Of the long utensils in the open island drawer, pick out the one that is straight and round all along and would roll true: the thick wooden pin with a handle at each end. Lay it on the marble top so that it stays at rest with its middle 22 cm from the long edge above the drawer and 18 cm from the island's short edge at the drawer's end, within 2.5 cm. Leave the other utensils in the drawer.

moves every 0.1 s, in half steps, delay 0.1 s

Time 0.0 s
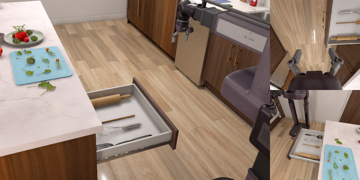C534 R572656614500600500408500461070e585607592

hold
R483500501500506504500
R457500501499514509500
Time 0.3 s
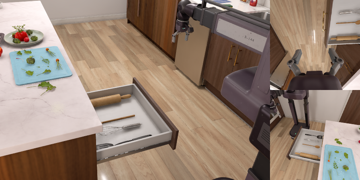C534 R572656614500600500408500461070e585607592

R434498502497520514500
R418498502496526517500
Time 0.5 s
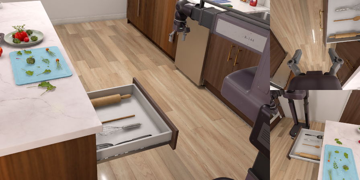C534 R566656614496600500406496467070e583607593

R412496502496530517500
R410496503494530518500
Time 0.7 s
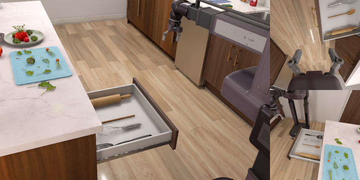C534 R556656614489599499403489478070e577607594

R412494502492530518500
R413494504492530518500
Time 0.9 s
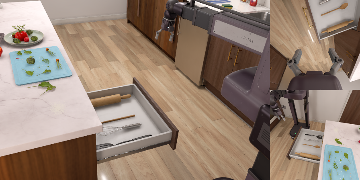C534 R546655615482598499402482489070e571607595

R413492504492528516500
R415492503492528516500
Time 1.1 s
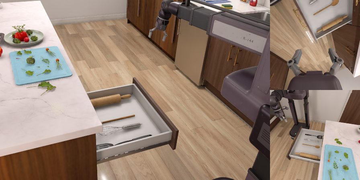C534 R537655615476597498403476501070e565607596

R415492503491530515500
R416492502489530515500
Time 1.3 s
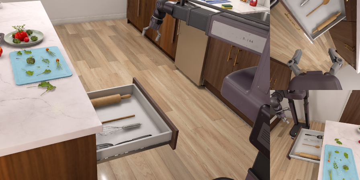C534 R529654616471596498405472510070e559607597

R415490503487530516500
R416490502486530514500
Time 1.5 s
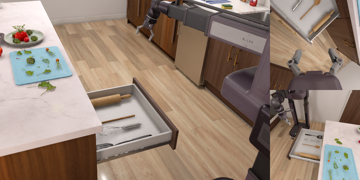C534 R518653616464593498409466525070e553607598

R417490504488530512500
R417490504487528510500
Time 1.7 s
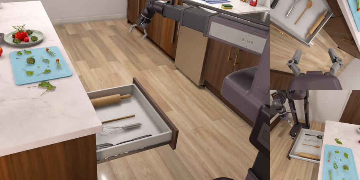C534 R508652616459591498415463537070e547607599

R419490503485528511500
R419490503483530511500
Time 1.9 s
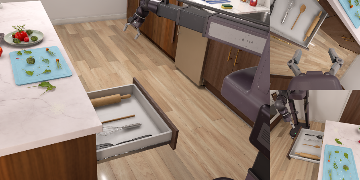C534 R501651617457590498419463546070e540607600

R422492504484530509500
R422494504483528507500
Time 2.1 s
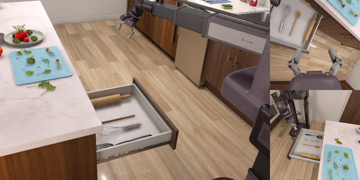C534 R492650617453588497427463557070e533607601

R424494504483528507500
R424494504483530507500
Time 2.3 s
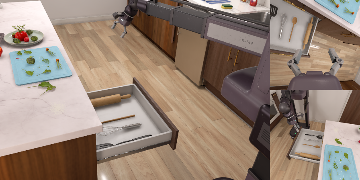C534 R481649618450586497437466569070e526607602

R425494503481530506500
R426496505480528504500
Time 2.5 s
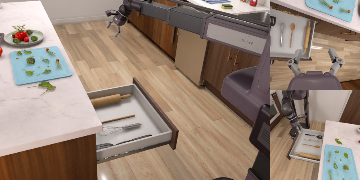C534 R475649618448585497443468576070e519607603

R435498505484526502500
R450498504487522501500
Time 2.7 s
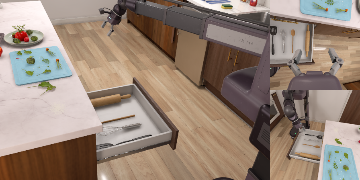C534 R467648619447585496453474584070e512607604

R470498502492514501500
R487498501
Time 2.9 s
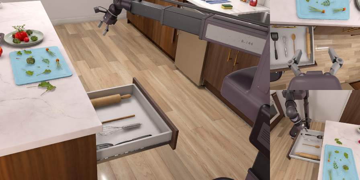C534 R460648620446584497462479590070e506607605

hold
hold
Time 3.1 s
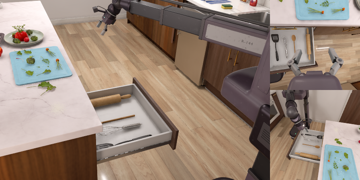C534 R459648620446584497463479590070e505607605

R502500499
R502504499
R501510502e501512502
R500518500e501518502
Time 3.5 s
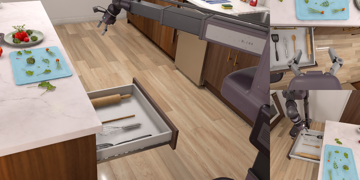C534 R459648619446584497463479590070e505607605

R500524500e500524500
R500530500e500530500
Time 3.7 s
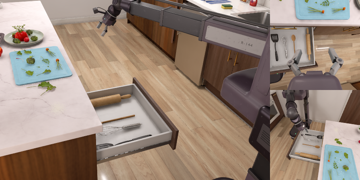C534 R459650620446584497463479590070e505609605

R500536500e499536503
R500544500e498540501
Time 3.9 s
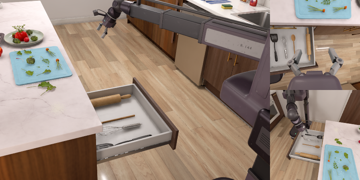C534 R459653620446584497463479590070e505613605

R500550500e496542502
R500554500e494544502
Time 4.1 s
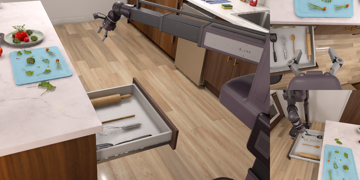C534 R459658620446584497463479590070e505617605

R500554500e496542502
R500552500e496542502
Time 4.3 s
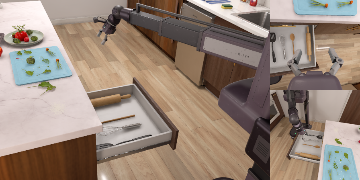C534 R459663620447585497462479590070e504622605

R500552500e498542501
R500552500e498542501
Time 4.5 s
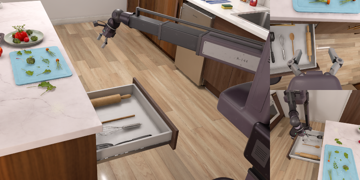C534 R459669620447585497462480590070e504627605

R500554500e498542501
R500552500e498542501
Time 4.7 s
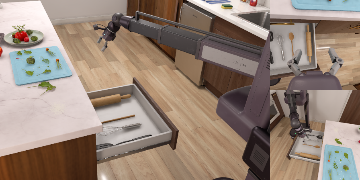C534 R459672620447585497462480590070e504632605

R500552500e499542503
R500552500e499542503
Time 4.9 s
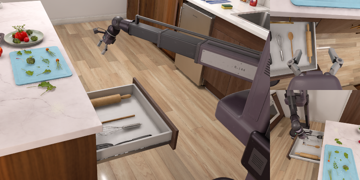C534 R459679620447585497462480590070e504637605

R501552502e499542503
R501552502e498542501
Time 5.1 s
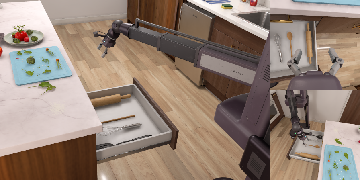C534 R459684619447585497462480590070e504642605

R500554500e498542501
R500554500e498542501
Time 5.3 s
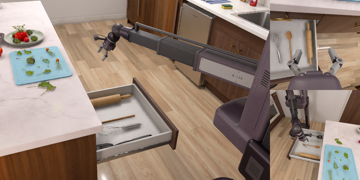C534 R459689620447585497462480590070e504647605

R500550500e500542500
R500552500e500542500
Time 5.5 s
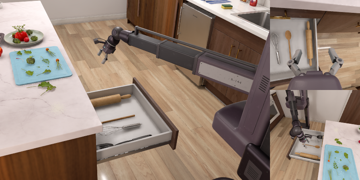C534 R459694620447585497462480590070e504652605

R500552500e498542501
R500552500e498542501
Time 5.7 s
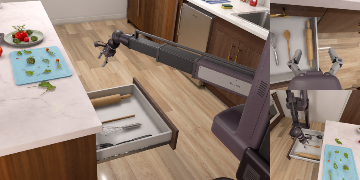C534 R459697620447585497462479590070e504657605

R500552500e498542501
R500552500e498542501
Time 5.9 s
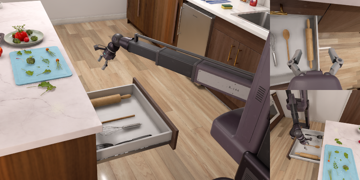C534 R459704620447585497462480590070e504662605

R500552500e498542501
R500552500e498542501
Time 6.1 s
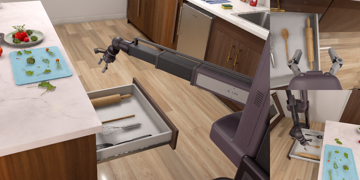C534 R459709620447585497462479590070e504667605

R500552500e498542501
R500554500e498542501
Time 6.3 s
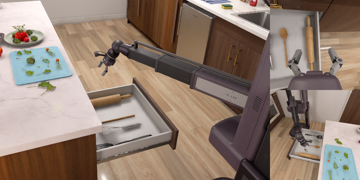C534 R459714620447585497462479590070e504672605

R500550500e500542500
R500552500e498542501
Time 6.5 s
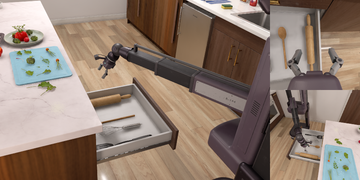C534 R459719620447585497462480590070e504677605

R500552500e498542501
R500552500e498542501
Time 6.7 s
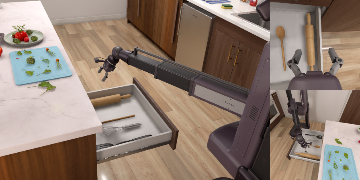C534 R459724620447585497462479590070e504682605

R500552500e500542500
R500552500e498542501
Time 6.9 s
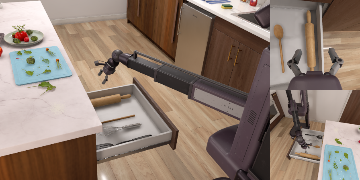C534 R459729620447585497462480590070e504687605

R500550500e501542502
R500544500e503542501
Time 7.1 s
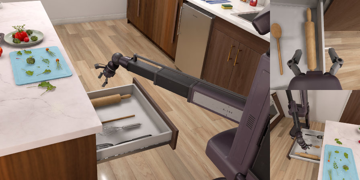C534 R459734620447585497462480590070e504692605

R500538500e505540502
R500528500e503530501
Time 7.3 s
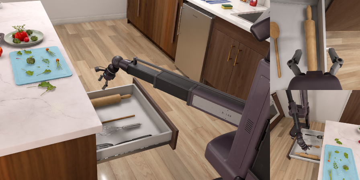C534 R459737620447585497462479590070e504697605

R500518500e501518502
R500510500e501510502
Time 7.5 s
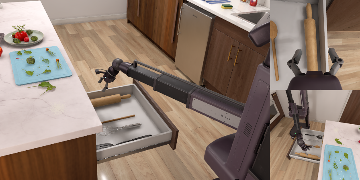C534 R459742620446584497463479590070e505701605

hold
hold
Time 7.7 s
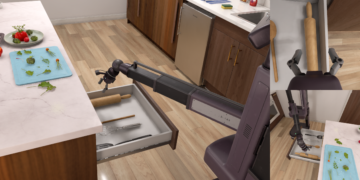C534 R459743620446584497463479590070e505702605

hold
R500502500
R500514500e501514502
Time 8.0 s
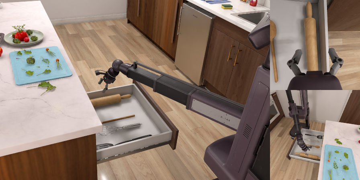C534 R459743620446584497463479590070e505702605

R500530500e501530502
R500544500e498540501
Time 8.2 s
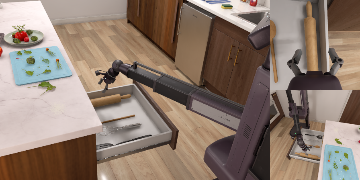C534 R459744620446584497463479590070e505703605

R500554500e496544502
R500556500e494544500
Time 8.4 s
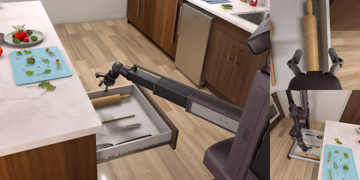C534 R459749620446584497463479590070e505708605

R500554500e498544501
R500552500e500542500
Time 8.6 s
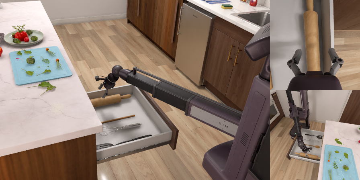C534 R459754620447585497462480590070e504713605

R500552500e500542500
R500552500e500542500
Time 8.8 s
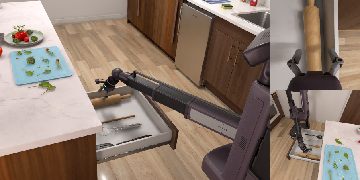C534 R459759620447585497462480590070e504718605

R500550500e501542502
R500544500e503542501
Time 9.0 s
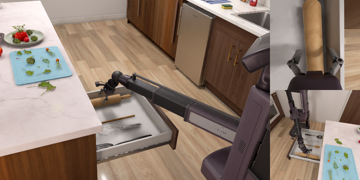C534 R459764620447585497462480590070e504723605

R500530500e505534502
R500512500e503516501
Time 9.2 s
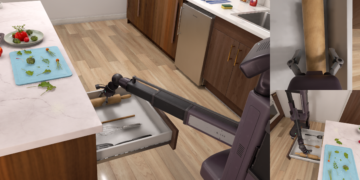C534 R459769620446584497462479590070e504728605

hold
hold
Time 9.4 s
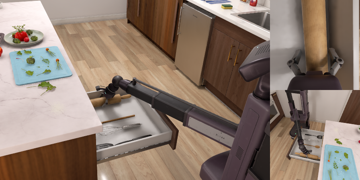C534 R459771620446584497463479590070e505730605

hold
R500500500500500500460
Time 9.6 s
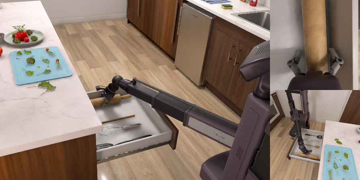C534 R459771620446584497463479590070e505730605

R500500500500500500460
R500500500500500500460
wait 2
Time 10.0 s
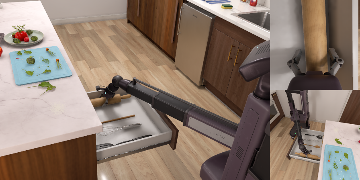C534 R459771620446584497463479590069e505730605

R500500500500500500460
R500500500500500500460
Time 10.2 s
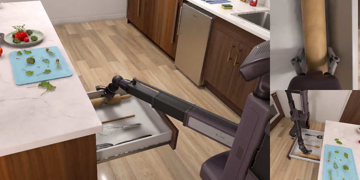C534 R459771620446584497463479590056e505730605

R500502500500500500490
R500502500500500500490
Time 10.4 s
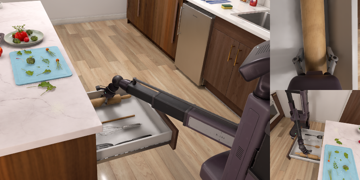C534 R459771620445584497463479590055e505730605

R500502500500500500490
hold
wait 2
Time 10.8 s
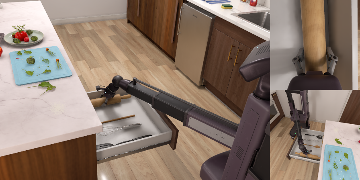C534 R459771620445584497463479590055e505730605

hold
R500500500
R500490500e500488500
R500472500e498472501
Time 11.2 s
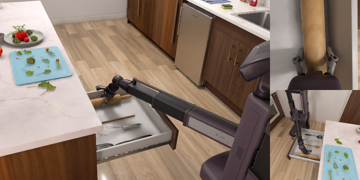C534 R459771620445584497463479590055e505730605

R502454499e501460502
R502446499e504456500
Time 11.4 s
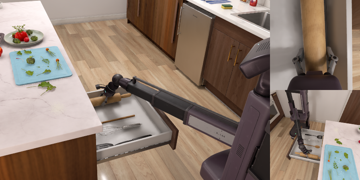C534 R459768620445584497463479590055e505727605

R502450499e503456501
R502462499499500498500e501464502
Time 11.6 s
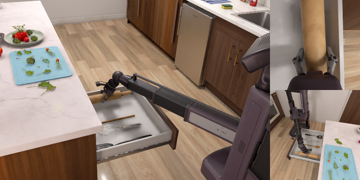C534 R459762620445583497463478590055e505722605

Re496484502
R500496500
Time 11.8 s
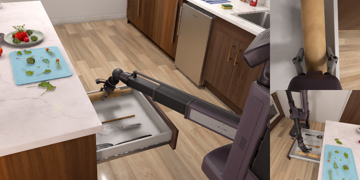C534 R459758620446584497463479590055e505717605

hold
hold
R503502501510500498500
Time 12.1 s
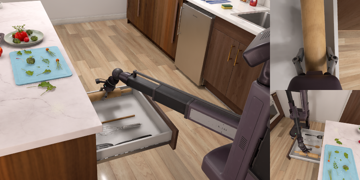C534 R459758620446584497463479590055e505717605

R503504503522498495500
R508502503530498494500
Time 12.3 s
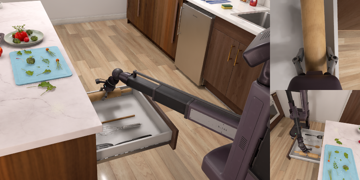C534 R459758620446584499462477590055e505717604

R513500505534498494500
R522496510536496494500
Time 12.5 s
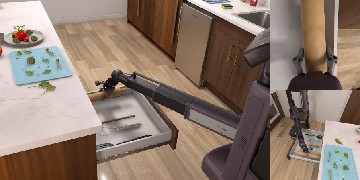C534 R460759620449585508461468586055e504717600

R533494517534494492500
R548492521530494494500
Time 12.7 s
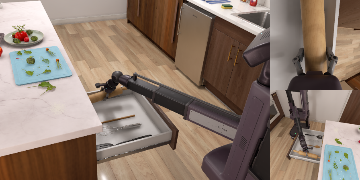C534 R462759621451585519458458580055e506717596

R558492526524496496500
R556494524514498496500
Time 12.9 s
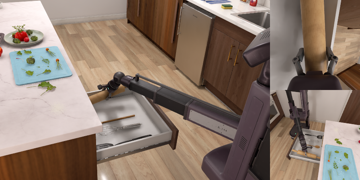C534 R467758624453584528455450574055e510717594

R543498519
R523498508500500500500
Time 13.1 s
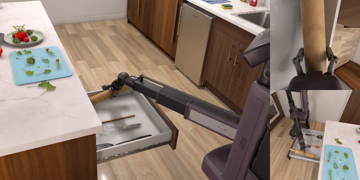C534 R473757627454582533454446571055e515717595

R507500501
hold
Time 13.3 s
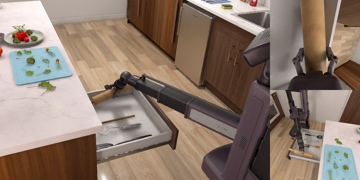C534 R476757628454583533454446570055e518717595

hold
hold
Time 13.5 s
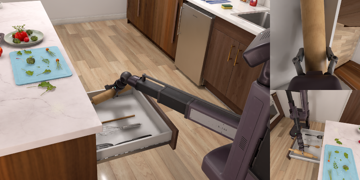C534 R476758628454582533454446570055e518717595

R502494499
R502486499
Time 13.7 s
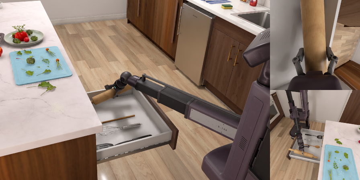C534 R476757628454583533454446571055e518717595

R500478500e502482499
R500470500e502474499
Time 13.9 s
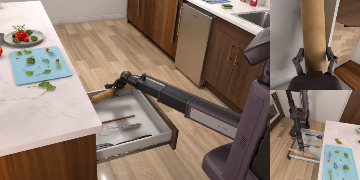C534 R476756628454582533454446571055e518716595

R502462499e502466499
R502454499e504460498
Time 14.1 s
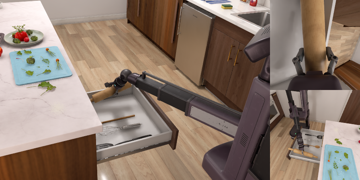C534 R476753628454582533454446571055e518713596

R502448499e503456497
R500442500e505456496
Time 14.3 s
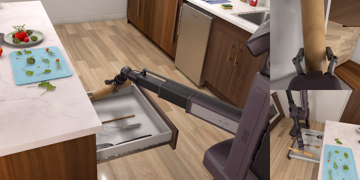C534 R476747628454582533454446570055e518708595

R500440500e505458496
R502442499e503458497
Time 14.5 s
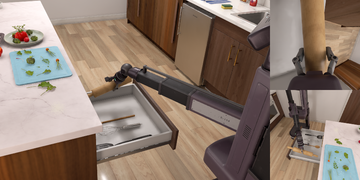C534 R476743628453582533454445570055e518703595

R502446499e502458499
R502444499e502458499
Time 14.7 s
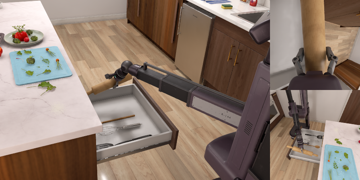C534 R476737628452581534455444570055e519698595

R500444500e501458497
R499444498e501458497
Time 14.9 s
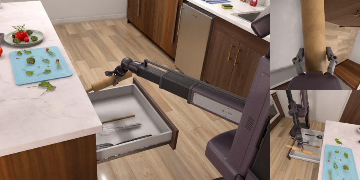C534 R476732628452581534455444570055e519693595

R499444498e501458497
R502444499e504458498
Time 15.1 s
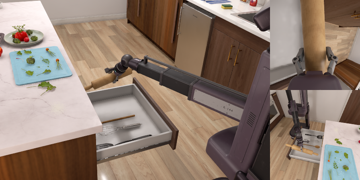C534 R476727628452581534455444570055e518688595

R502444499e504458498
R502444499e502458499
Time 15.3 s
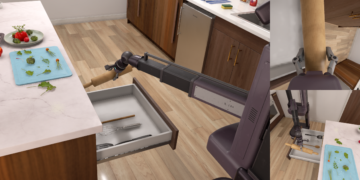C534 R476722628452581534455444570055e519683595

R502444499e502458499
R502444499e502458499
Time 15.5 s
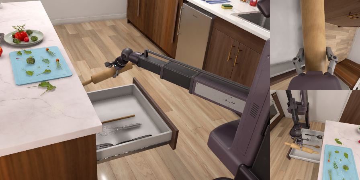C534 R476717628452581534455444570055e519678595

R500444500e502458499
R500446500e500458500
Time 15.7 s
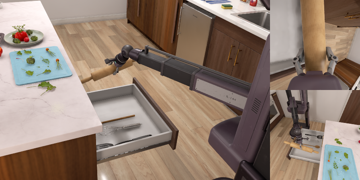C534 R476712628452581534455444570055e519673595

R502444499e502458499
R502446499e502458499
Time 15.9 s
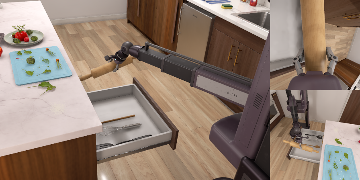C534 R476708628452581534455445570055e518668595

R502446499e502458499
R500444500e502458499
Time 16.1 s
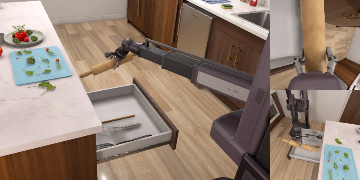C534 R476702628452581534455445570055e519663595

R500444500e502458499
R502446499e502458499
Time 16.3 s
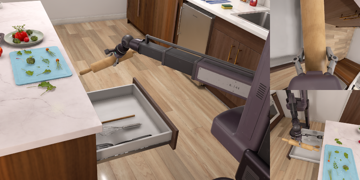C534 R476697628452581534455444570055e519658595

R502446499e502458499
R502448499e500458500
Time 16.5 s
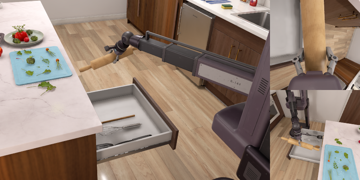C534 R476692628452581534455445570055e519653595

R502454499e498458501
R500464500e496464502
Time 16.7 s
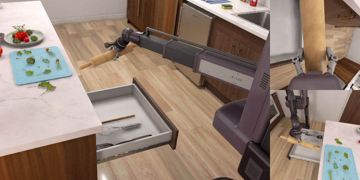C534 R476687628453582533454445570055e518648595

R499476498e496478502
R501488497
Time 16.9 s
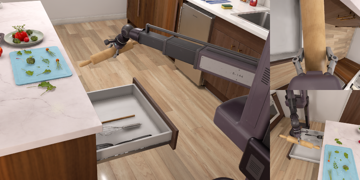C534 R476683628454582533454446571055e518644596

hold
hold
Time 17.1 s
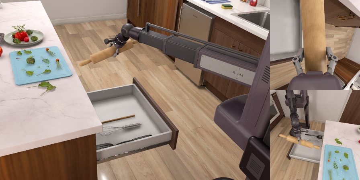C534 R476683628454583533454446571055e518642595

R504500474495496504500
R505498444488490507500
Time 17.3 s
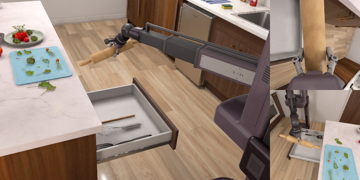C534 R476683627453583532454446571055e518642595

R504496416482486510500
R502496402480482510500
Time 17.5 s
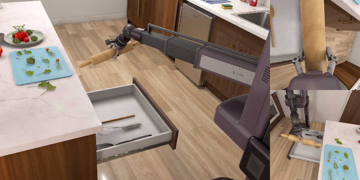C534 R476683622450583527453448571055e520642592

R497496395480482508500
R491496395482482508500
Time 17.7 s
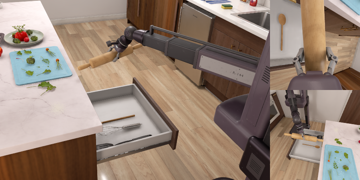C534 R476682608445582515449452572055e523642587

R483496397483482505500
R478496396484480502500
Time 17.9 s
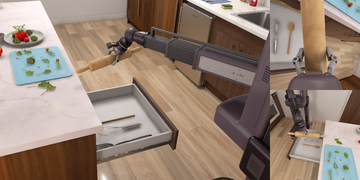C534 R475682597442581506445456571055e524642580

R473496399486480502500
R467498401487482501500
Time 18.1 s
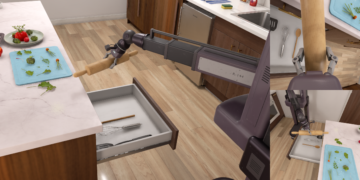C534 R472682585441581497440459569055e522642574

R462498403488484498500
R458500405490484498500
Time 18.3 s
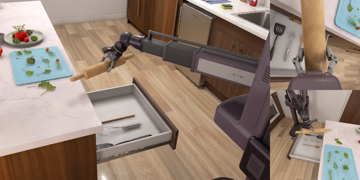C534 R468682575442581490436462567055e519642568

R453500409493484499500
R450500410495484498500
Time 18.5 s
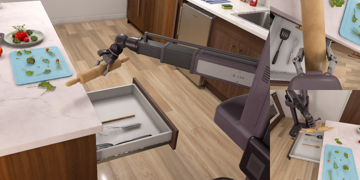C534 R463682564443581484432465564055e514642562

R446500412495486498500
R445500415496486495500
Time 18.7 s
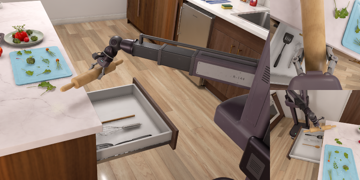C534 R457682554445581479428467561055e508642555

R442502418496486495500
R438502420496488495500
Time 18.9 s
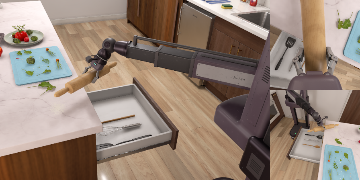C534 R451682545448582475424469557055e501642549

R436502420496488495500
R435500423496488495500
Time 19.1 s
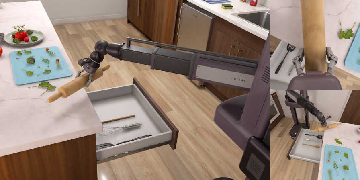C534 R445683538450582472422471555055e493642543

R432500426496490495500
R431500427496492495500
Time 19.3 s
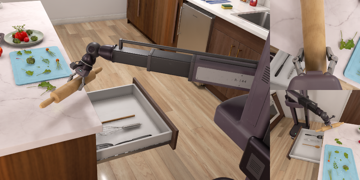C534 R436683527454583468418474551055e485642537

R430500430496492495500
R428500430498492494500
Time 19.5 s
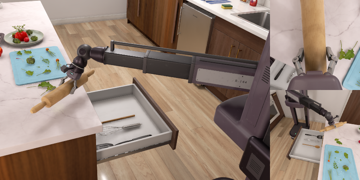C534 R428683519457583466416476549055e476642531

R426500431498492494500
R427500435496494495500
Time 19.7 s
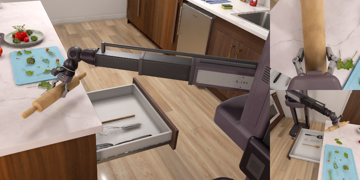C534 R422683514459584464414478547055e466642525

R442498448497496497500
R459498465499498498500
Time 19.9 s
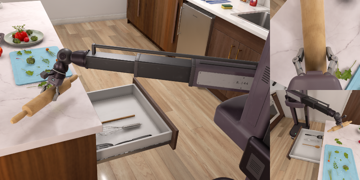C534 R411684505462584462413481545055e457642520

R480498484
hold
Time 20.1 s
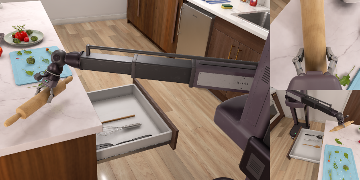C534 R408684502463584461412481544055e451642517

hold
hold
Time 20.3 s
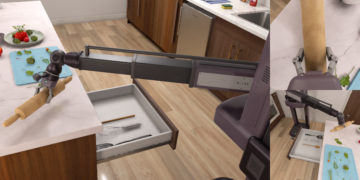C534 R407684501463584461412481544055e450642516

hold
R502508499e499512503
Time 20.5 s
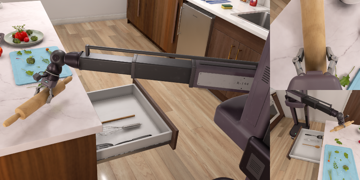C534 R407684501463584461412481544055e450642516

R502524499e499528503
R500540500e498538501
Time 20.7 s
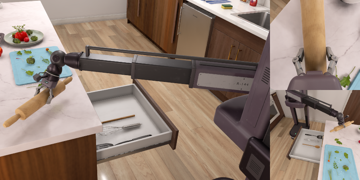C534 R407685501463584461412481544055e450643516

R501548502e496544502
R503544501e499544503
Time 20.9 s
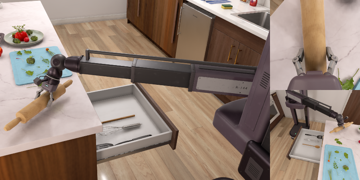C534 R407690501463584462412481544055e450647516

R503534501498500501500e502540504
R500516500e499522503
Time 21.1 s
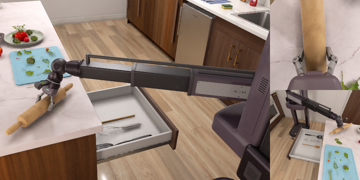C534 R407695501463584461412481544055e450652516

Re498506501
hold
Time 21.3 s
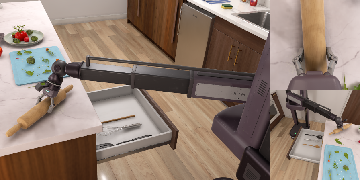C534 R407696501463584461412482544055e450655516

hold
R503498501
R503502501500500500515
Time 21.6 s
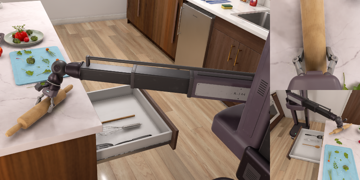C534 R407696501463584461412482544055e450655516

hold
hold
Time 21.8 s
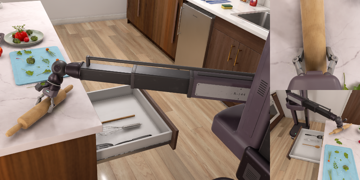C534 R407696501463584461412482544057e450655516

hold
hold
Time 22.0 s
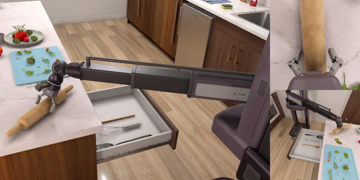C534 R407696501463584461412482544070e451655516

hold
hold
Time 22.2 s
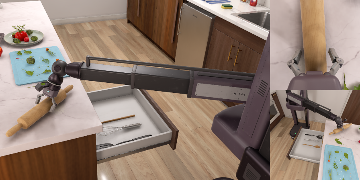C534 R407696501463584461412482544070e451655516

hold
R500498500
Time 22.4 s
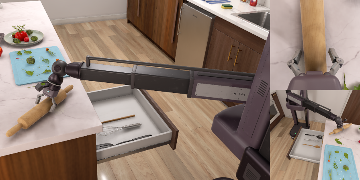C534 R407696501463584461412482544070e451655516

R500488500e498488501
R500474500e498474501
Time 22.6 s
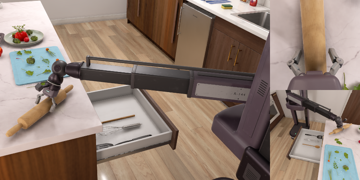C534 R407696501463584461412482544070e451655516

R500460500e498464501
R500450500e501458502
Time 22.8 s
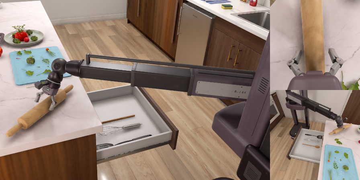C534 R407693501463584461412482544070e451653516

R500444500e502456506
R500444500e502456506
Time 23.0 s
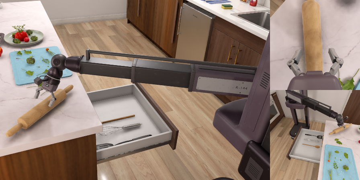C534 R407687501462584461412481545070e451648516

R500446500e501458502
R500448500e499458503
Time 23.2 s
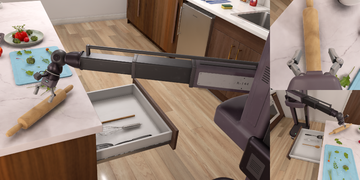C534 R407682501462583460413481545070e451642517

R500448500e498458501
R500448500e498458501
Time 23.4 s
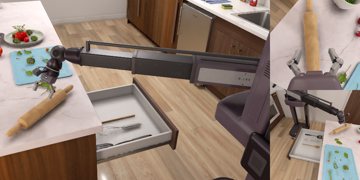C534 R407677501462583460413481545070e451637517

R500454500e497458499
R500466500e495462498
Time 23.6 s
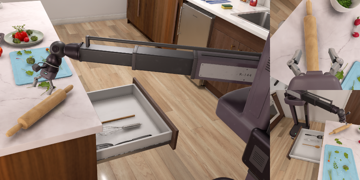C534 R407672501462583460413481545070e451633517

R500484500e496480500
hold
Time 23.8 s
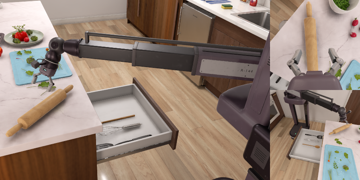C534 R407669501463584461412482544070e451628516

hold
hold
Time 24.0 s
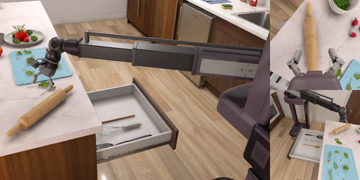C534 R407669501463584461412482544070e450628516

R500498500
hold
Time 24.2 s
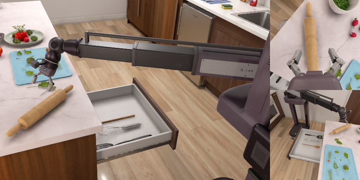C534 R407669501463584461412482544070e450628516

hold
hold
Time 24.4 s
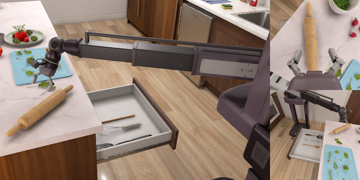C534 R407669501463584461412482544070e450628516

hold
hold
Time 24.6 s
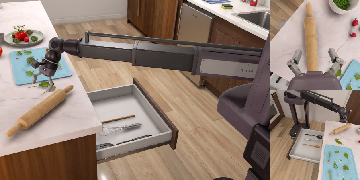C534 R407669501463584461412482544070e450628516

hold
hold
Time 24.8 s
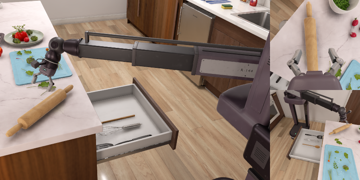C534 R407669501463584461412482544070e450628516

done
